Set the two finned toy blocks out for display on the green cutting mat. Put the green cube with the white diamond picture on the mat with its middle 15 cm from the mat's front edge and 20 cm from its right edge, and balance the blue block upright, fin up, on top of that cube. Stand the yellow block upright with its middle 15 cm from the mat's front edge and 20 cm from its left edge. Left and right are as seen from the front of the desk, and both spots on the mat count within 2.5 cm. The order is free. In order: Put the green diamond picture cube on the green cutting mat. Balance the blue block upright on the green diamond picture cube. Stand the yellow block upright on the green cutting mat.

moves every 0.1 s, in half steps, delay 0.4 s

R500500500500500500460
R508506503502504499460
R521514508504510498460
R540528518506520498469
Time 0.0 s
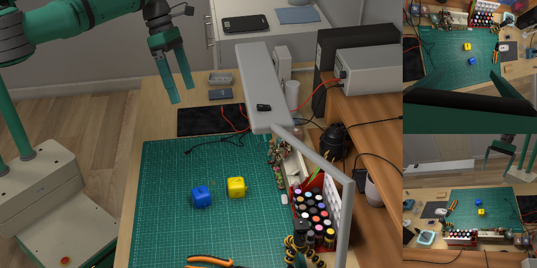C538 R477654491522592467478472407128e397582443

R557540526507530497500
R567548530510534493500
R569550529510536493500
R572550530510536493500
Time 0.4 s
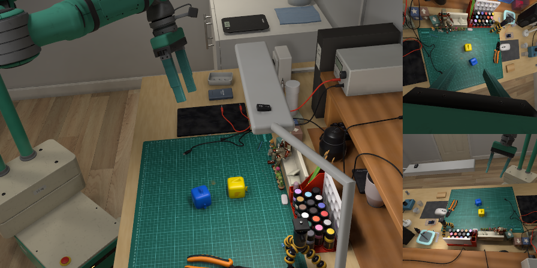C538 R480656493521592468472474407068e399583444

R573550532510536493500
R572550530510536493500
R572550530510536493500
R572550530510536493500
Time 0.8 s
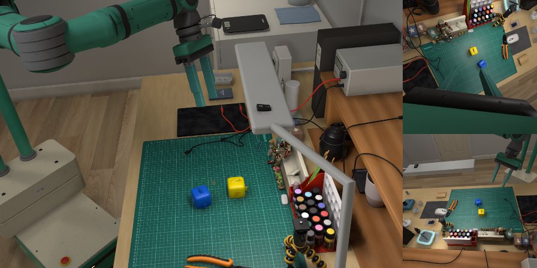C538 R494666499516594469449481416061e413591451

R570548531510536493500
R570548531509536492500
R572548530509536492500
R574552531512536493500
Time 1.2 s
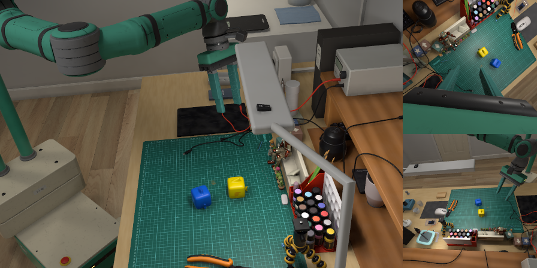C538 R508676505512595472430489430061e426600461

R574554531512536493500
R577560528509534492500
R579568523508530492500
R576574515506524493500
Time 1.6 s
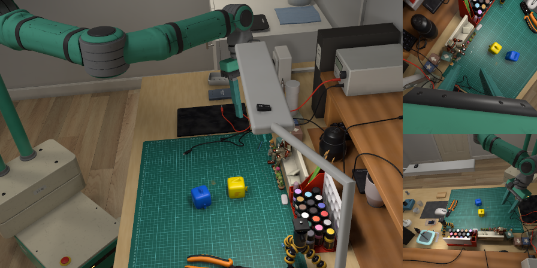C538 R523686511509597477413496451061e436609474

R569574508504516494500
R552562499502508495500
R531544496501504497500
R516522497
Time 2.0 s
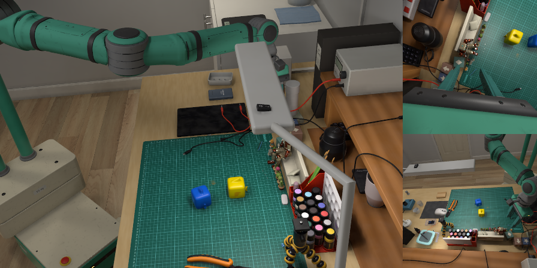C538 R539700517507598482403502474061e446619491

R510508502
R505500502
hold
hold
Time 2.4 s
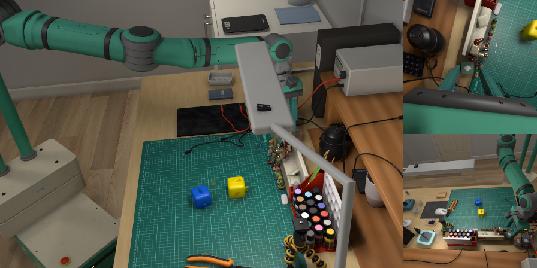C538 R550714517507599484401504483061e451626510

R502504495
R501510493
R503520492
R503526492
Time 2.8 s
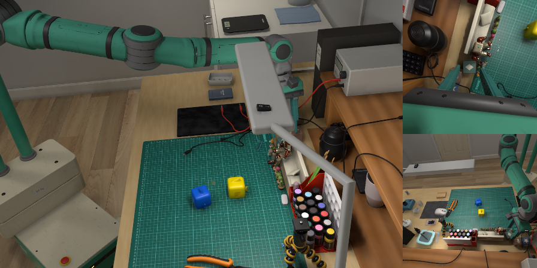C538 R551714519508598484402505482061e451627513

R502528495499498498500
R502526495499494498500
R502520499500486500500
R501516502500478500500
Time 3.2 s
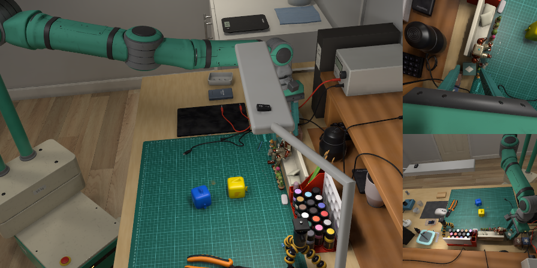C538 R551717517508598484402505483061e452628515

R499510498500480500500
R501504497500490500500
hold
R500500500
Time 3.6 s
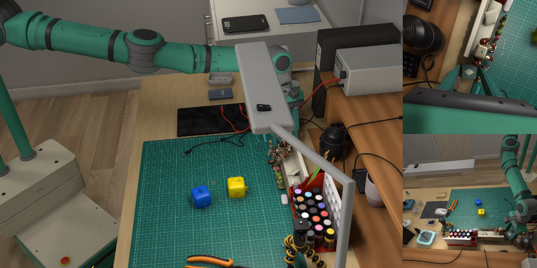C538 R552722516509598485403505476061e451631516

R499500498500500500460
R500500500500500500460
R500500500500500500460
R500500500500500500490
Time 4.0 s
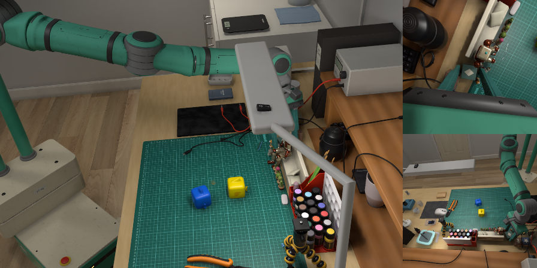C538 R552723516510598485405505469061e451632514

R500500500500500500490
R499492503500500500490
R497478508
R496460511
R496448515
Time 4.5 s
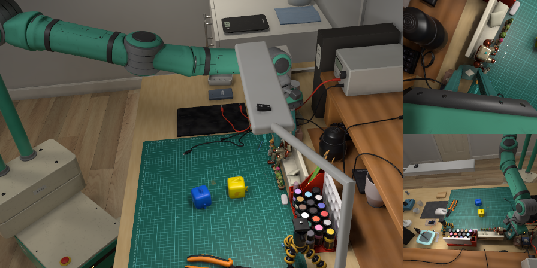C538 R552723516510598485405505469043e451632514

R493448514
R495458513
R497472508
R499488503
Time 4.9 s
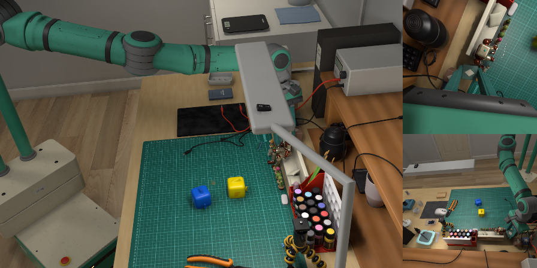C538 R551719517511598485405505469043e450629510

hold
hold
R482498499
R459496496
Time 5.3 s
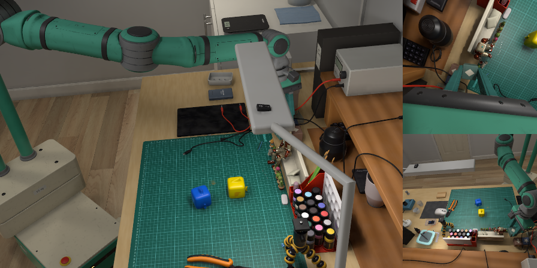C538 R550710520510598485405505469043e450625506

R431492486
R409490476503502501500
R406490453503506501500e440502386
R413492435501508502500
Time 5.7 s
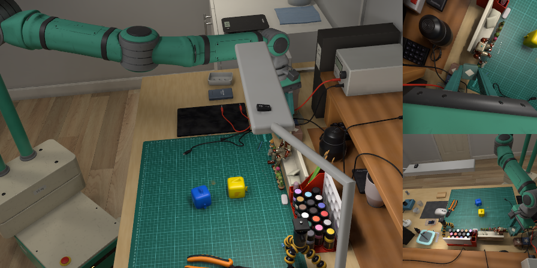C538 R550710520510598485405505469043e450624504

R424494424502508504500
R430492417502508504500
R432492414501510502500
R432492412500510500500
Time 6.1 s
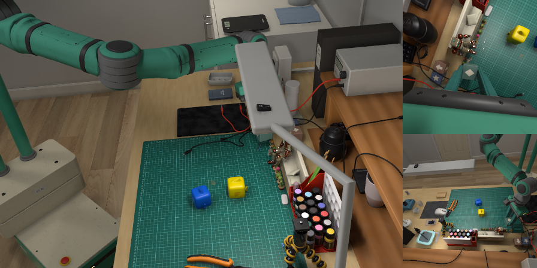C538 R532708514511598485405506471043e439623481

R432492414501508502500
R433492415501508502500
R433494415499510503500
R432494414499510503500
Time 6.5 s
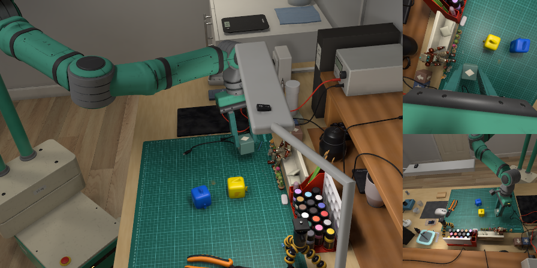C538 R517706497510598484403506477043e425623462

R432492414501508502500
R432492414500508500500
R433492415500510500500
R433494415500510500500
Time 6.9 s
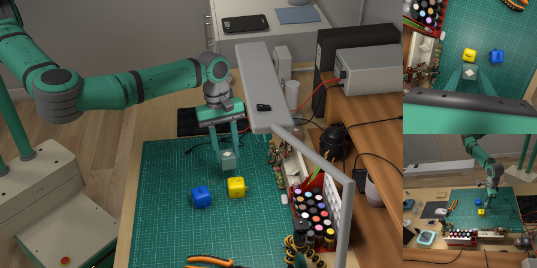C538 R502705479509598484402506483043e410622448

R433502415501508502500
R436518421499508503500
R448546435498508501500
R462570451
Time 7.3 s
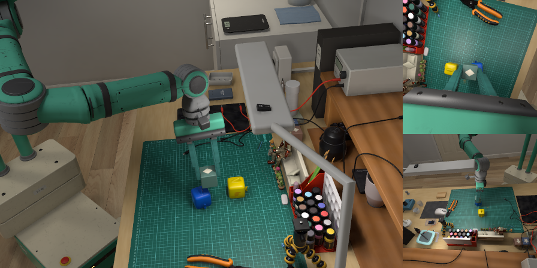C538 R488703461508598483401506490043e393620438

R477576473500502500500
R491564489
R498544496
R500526500
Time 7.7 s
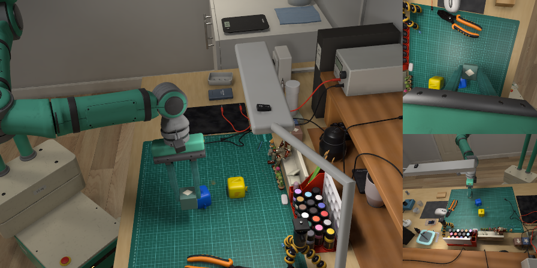C538 R476706446506598483400505495043e378621433

R501510502
hold
R500500500
hold
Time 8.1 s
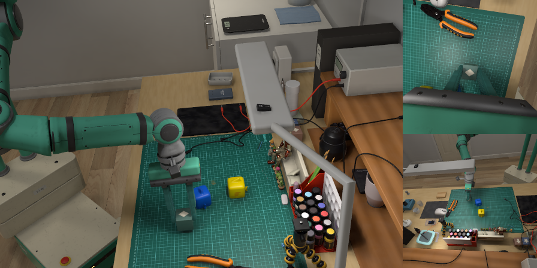C538 R471721440506598483400505497043e375629433

R500500500500500500526
hold
hold
hold
hold
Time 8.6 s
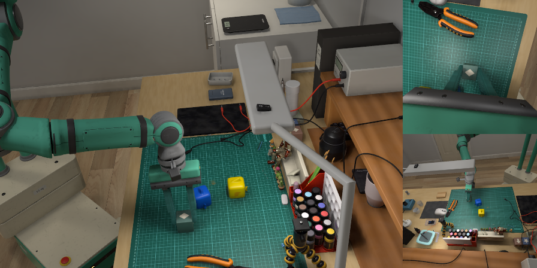C538 R472723441506598483400505497043e375630433

hold
R499478503
R499456509498500501504
R502440525488496498500
R507442541478490499500
R512454549471488497500
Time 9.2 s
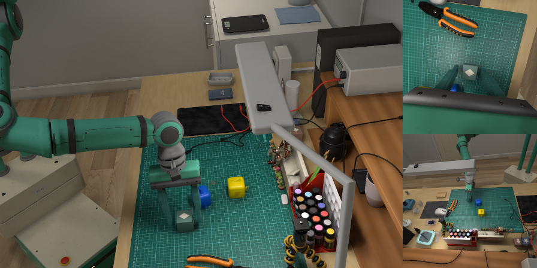C538 R472723441506598483400505497069e375630433

R516472552466486497500
R516484552463486496500
R516492552463484496500
R518500553463484496500
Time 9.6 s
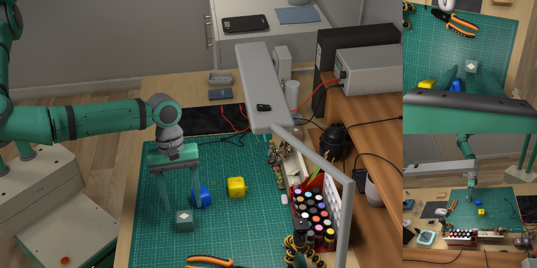C538 R472711446508596475400506493073e377622433

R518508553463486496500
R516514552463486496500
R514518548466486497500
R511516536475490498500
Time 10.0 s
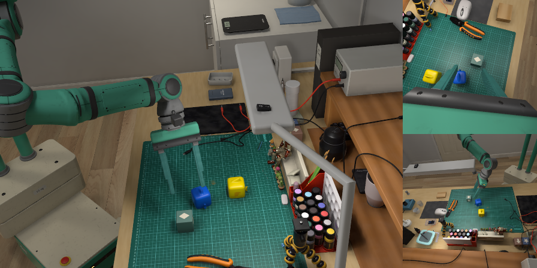C538 R475707457514587452402506480073e390618436

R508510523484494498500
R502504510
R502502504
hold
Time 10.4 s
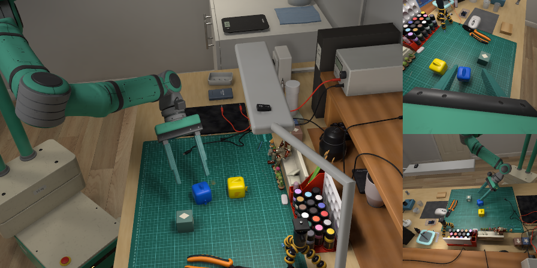C538 R478709466522573435405502470073e406621446

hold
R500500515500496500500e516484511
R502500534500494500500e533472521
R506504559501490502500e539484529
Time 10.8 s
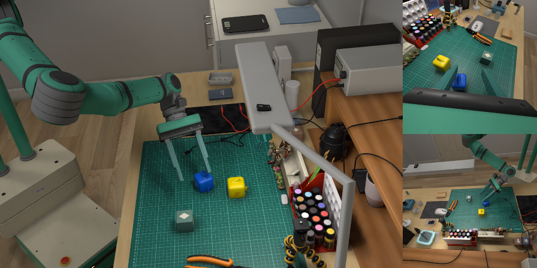C538 R480711471526566429406500466073e411623450

R510512568503486501500e535504531
R515532535
R518550492500496500500
R517550473
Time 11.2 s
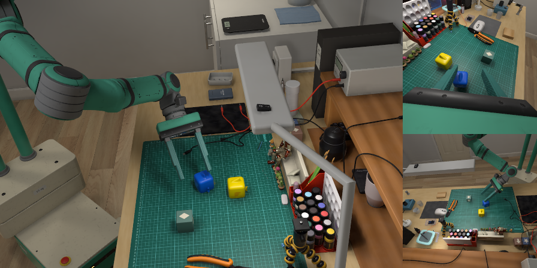C538 R480711474527566430407500464073e414620452

R513538475500498500500
R509528481
R507518486
R504510494
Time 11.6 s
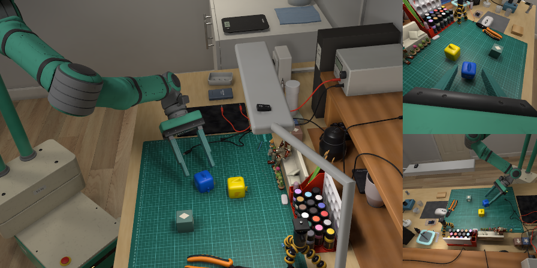C538 R483718481531566432409500458073e419623456

hold
hold
hold
R499498498500500500460
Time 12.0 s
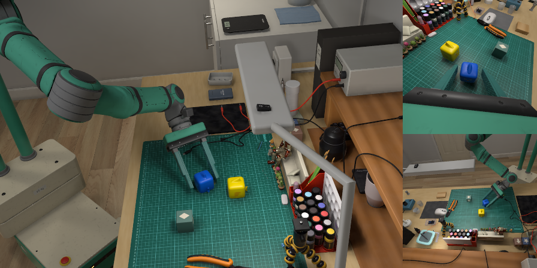C538 R485724477532566432410500457073e418626456

R499498498500500500460
R500500500500500500460
R500500500500500500490
R500492500500500500490
R500476500500500500490
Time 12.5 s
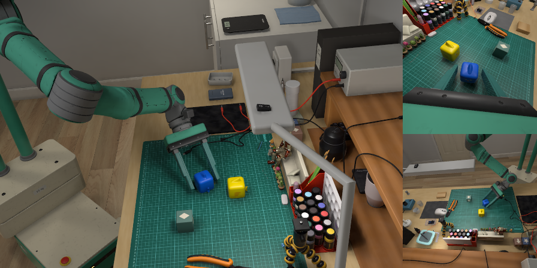C538 R486725476532566432410500457062e418627456

R500456500
R499438498e497456488
R500438500e496456491
R500454500e498468494
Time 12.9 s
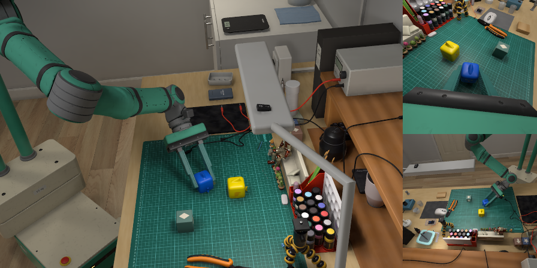C538 R486724477532566432410500457048e418626456

R500476500
R500490500
hold
hold
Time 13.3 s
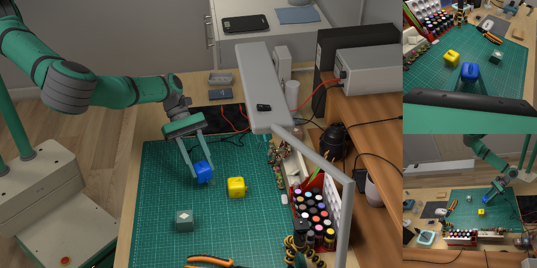C538 R485713476532566432410500457048e417618453

hold
R494500485500506500500
R487500464500512500500
R478500438500518500500
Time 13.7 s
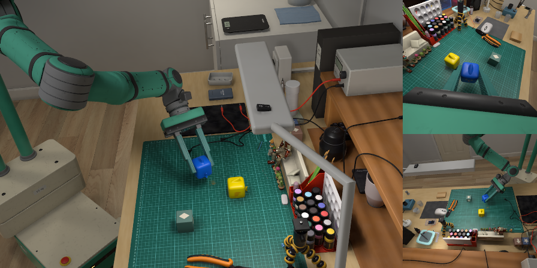C538 R485710476532566432410500457048e417616453

R469500418500524500500
R465500408500528500500
R466500406500530500500e463496475
R465500408500530500500e466494476
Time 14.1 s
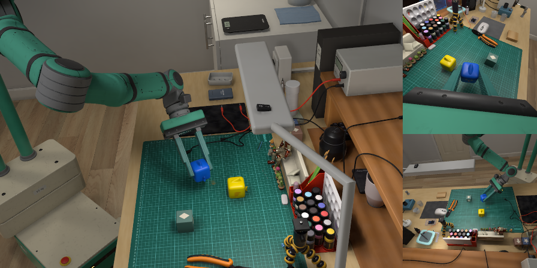C538 R484710471528566431407500462048e415617452

R466500417500528500500
R473508433500522500500
R484514452500514500500
R491518473
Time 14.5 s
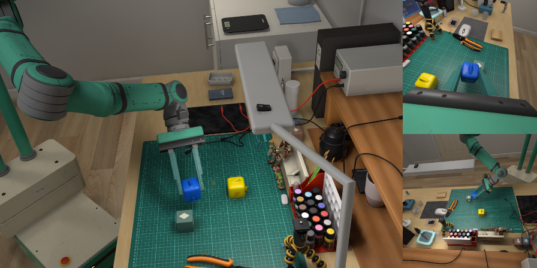C538 R477710454515566427402500480048e407616446

R496516491500502500500
R500510500
hold
hold
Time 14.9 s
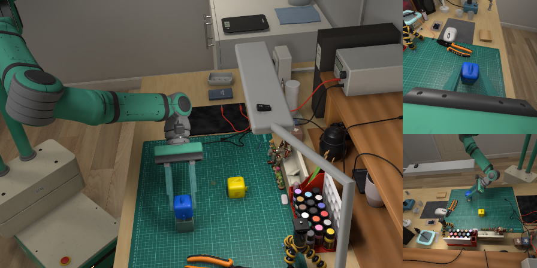C538 R472712439503567426400500496048e401617443

R501502502500500500525
hold
R501500502
hold
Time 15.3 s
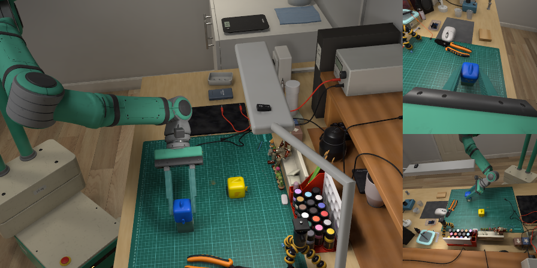C538 R471714439502566425400500497048e401619442

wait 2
R499480509
R499458522
R501430539
R507420551
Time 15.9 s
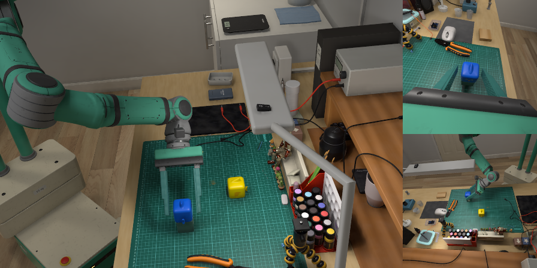C538 R471714439502566425400500497073e401619443

R532444565
R559484571498500501500e580484555
R577516573496500502500e602492576
R582530569496500500500e596514581
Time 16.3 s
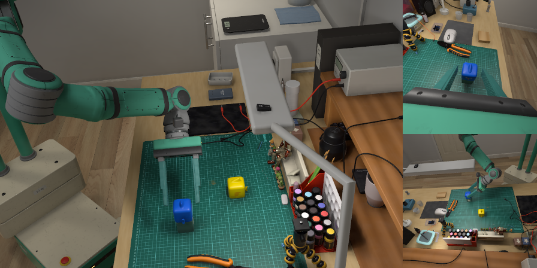C538 R471706443502566425400500497073e402615443

R584538568496500500500
R583538567
R580538566497500499500
R574534560
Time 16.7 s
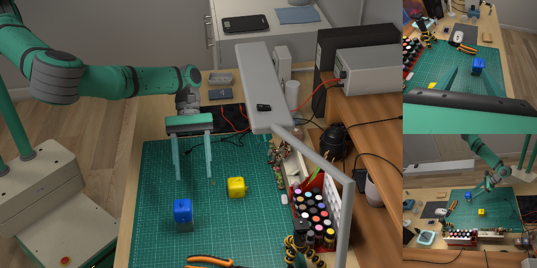C538 R482700458502565424400500497073e416611452

R557526545497498499500
R535516526
R516508513
hold
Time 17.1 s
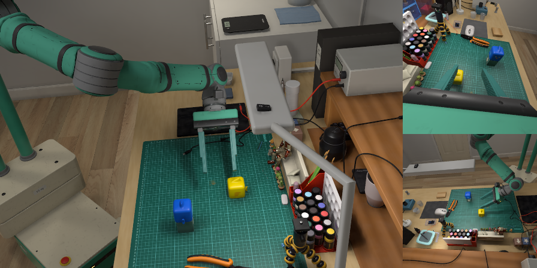C538 R500708472501563423400499498073e433619470

hold
hold
hold
hold
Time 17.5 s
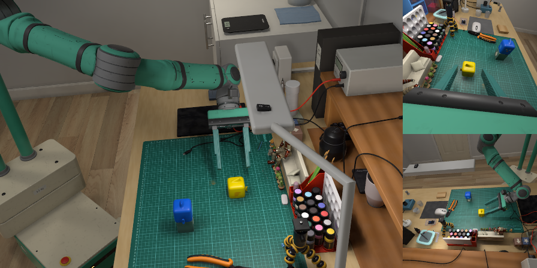C538 R508712479501562422400499498073e439624481

hold
R504500505
R503500503
hold
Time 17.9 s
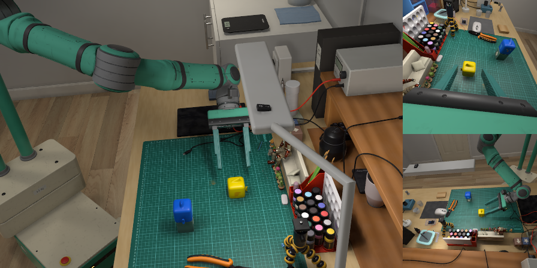C538 R508712479502563422400500497073e439624480

R498498501
R500498500
R501506491
R501518476
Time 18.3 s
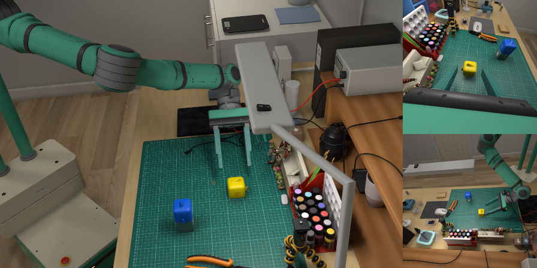C538 R509712479502563422400500497073e439624481

R499528463
R501532456
R501532462
R500524474
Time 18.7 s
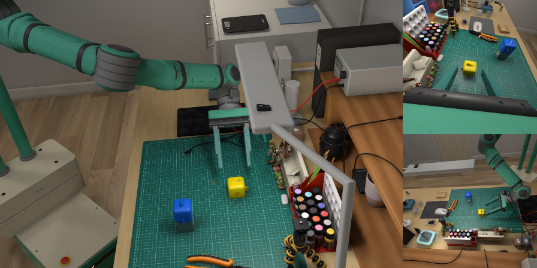C538 R509712479502563422400500497073e439624481

R501514487
R499504494
hold
hold
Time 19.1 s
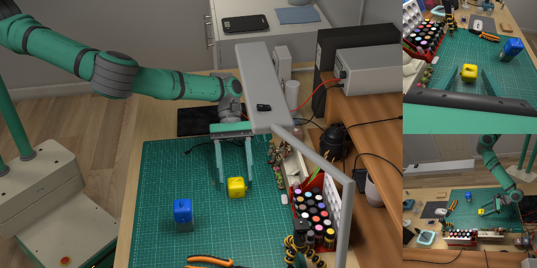C538 R509719471502562422400499497073e437627479

hold
hold
hold
R499500498
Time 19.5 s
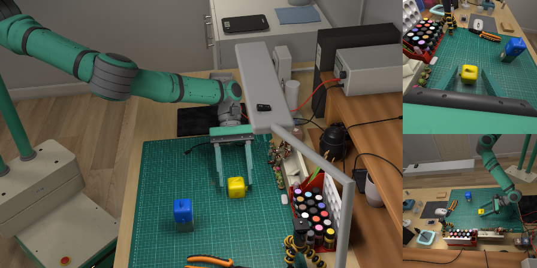C538 R509720469502563422400500497073e437628478

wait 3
R500500500500500500460
R500500500500500500460
R500500500500500500460
R500500500500500500490
R500490500500500500490
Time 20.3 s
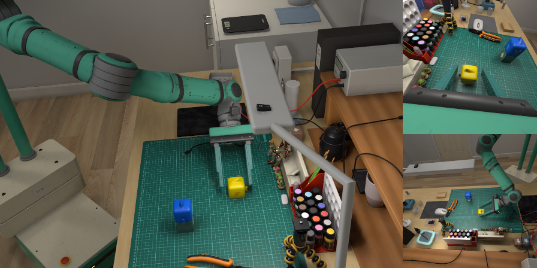C538 R509720468502563422400500497073e436628478

R500472500500500500490
R500462500
R500464500
R500474500
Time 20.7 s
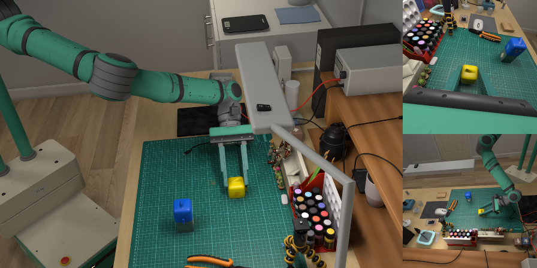C538 R509720468502563422400500497047e436628478

hold
hold
hold
hold
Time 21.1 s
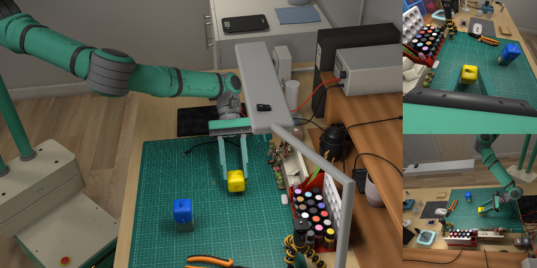C538 R509713469503563422400500497047e436624476

hold
R499500498
hold
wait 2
R482500510500494500500
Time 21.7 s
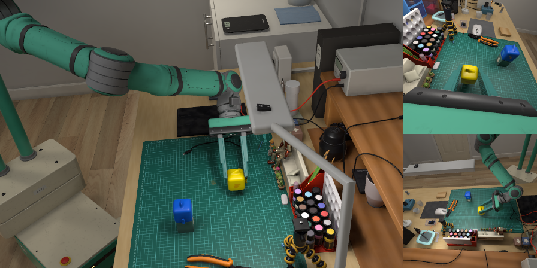C538 R509712469502562422400500497047e436623476

R461498521500488500500
R436498534500480500500
R419500546500476500500
R412500553500474500500
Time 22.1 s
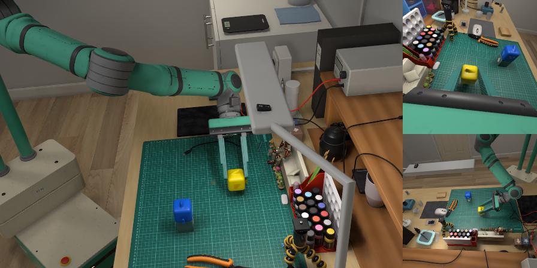C538 R508713469503563422400500496047e436623475

R410500554501472502500e477482471
R407504553499472503500e482486477
R410508549499474503500e485498485
R431524538500480500500e493514494
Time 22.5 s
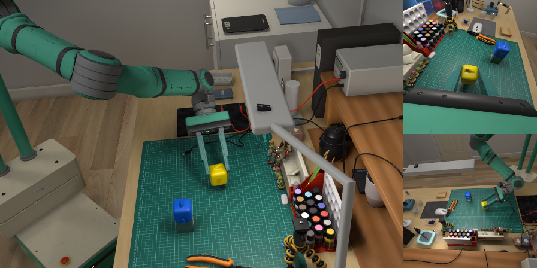C538 R496712475514562423401501483047e430620467

R456538523500488500500
R479538511
R493526503
R498512501501500502500
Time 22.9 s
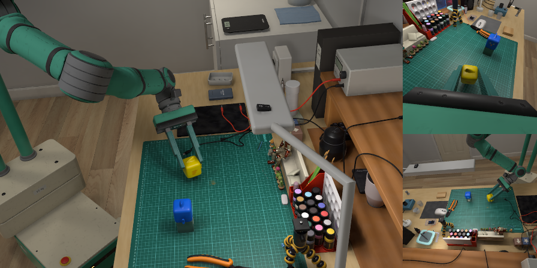C538 R475714487531562428408500461047e425618461

hold
hold
R501500502500500500525
hold
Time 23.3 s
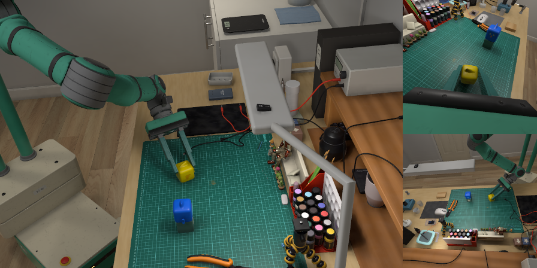C538 R471720489533562429409500458047e425622462

hold
R500500500
R498494505
R492484517
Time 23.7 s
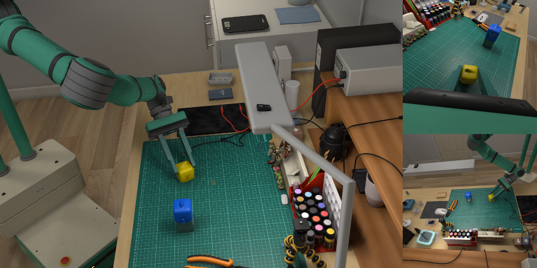C538 R471720489533563429409500458062e425623462

R485464530
R478440544
R476426551e518472516
R479424546e529448527
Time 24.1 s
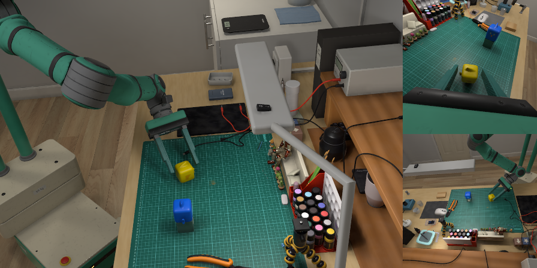C538 R470720491533563429409500458072e426623463

R485436535e530440530
R491456524e520460522
R495476513
R498490505
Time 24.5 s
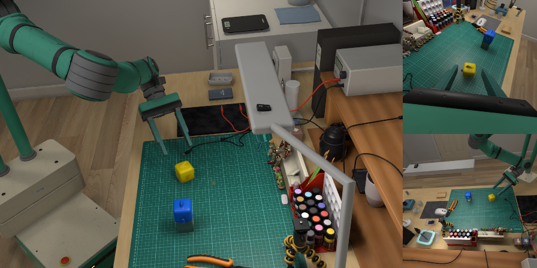C538 R466707500533563430410500457072e428619465

hold
hold
hold
hold
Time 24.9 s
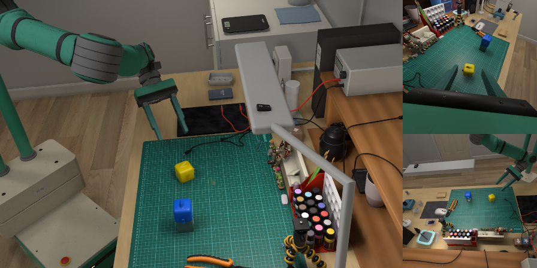C538 R464699505533563429409500458072e432610469

hold
hold
hold
hold
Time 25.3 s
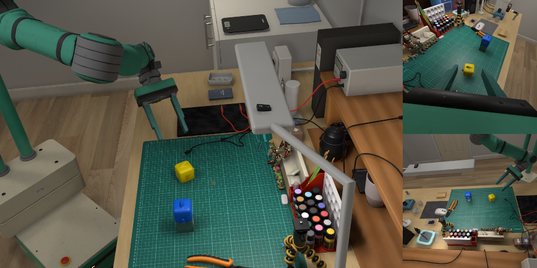C538 R464699505533562429409500458072e433610469

hold
hold
hold
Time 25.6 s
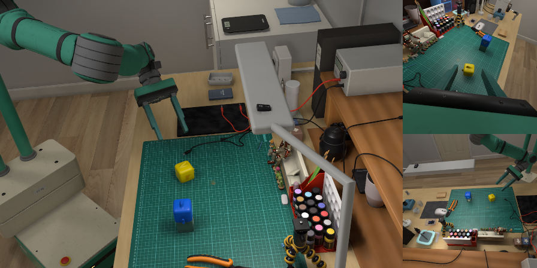C538 R464699505533562429409500458072e433610469

hold
hold
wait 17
R500500500
done
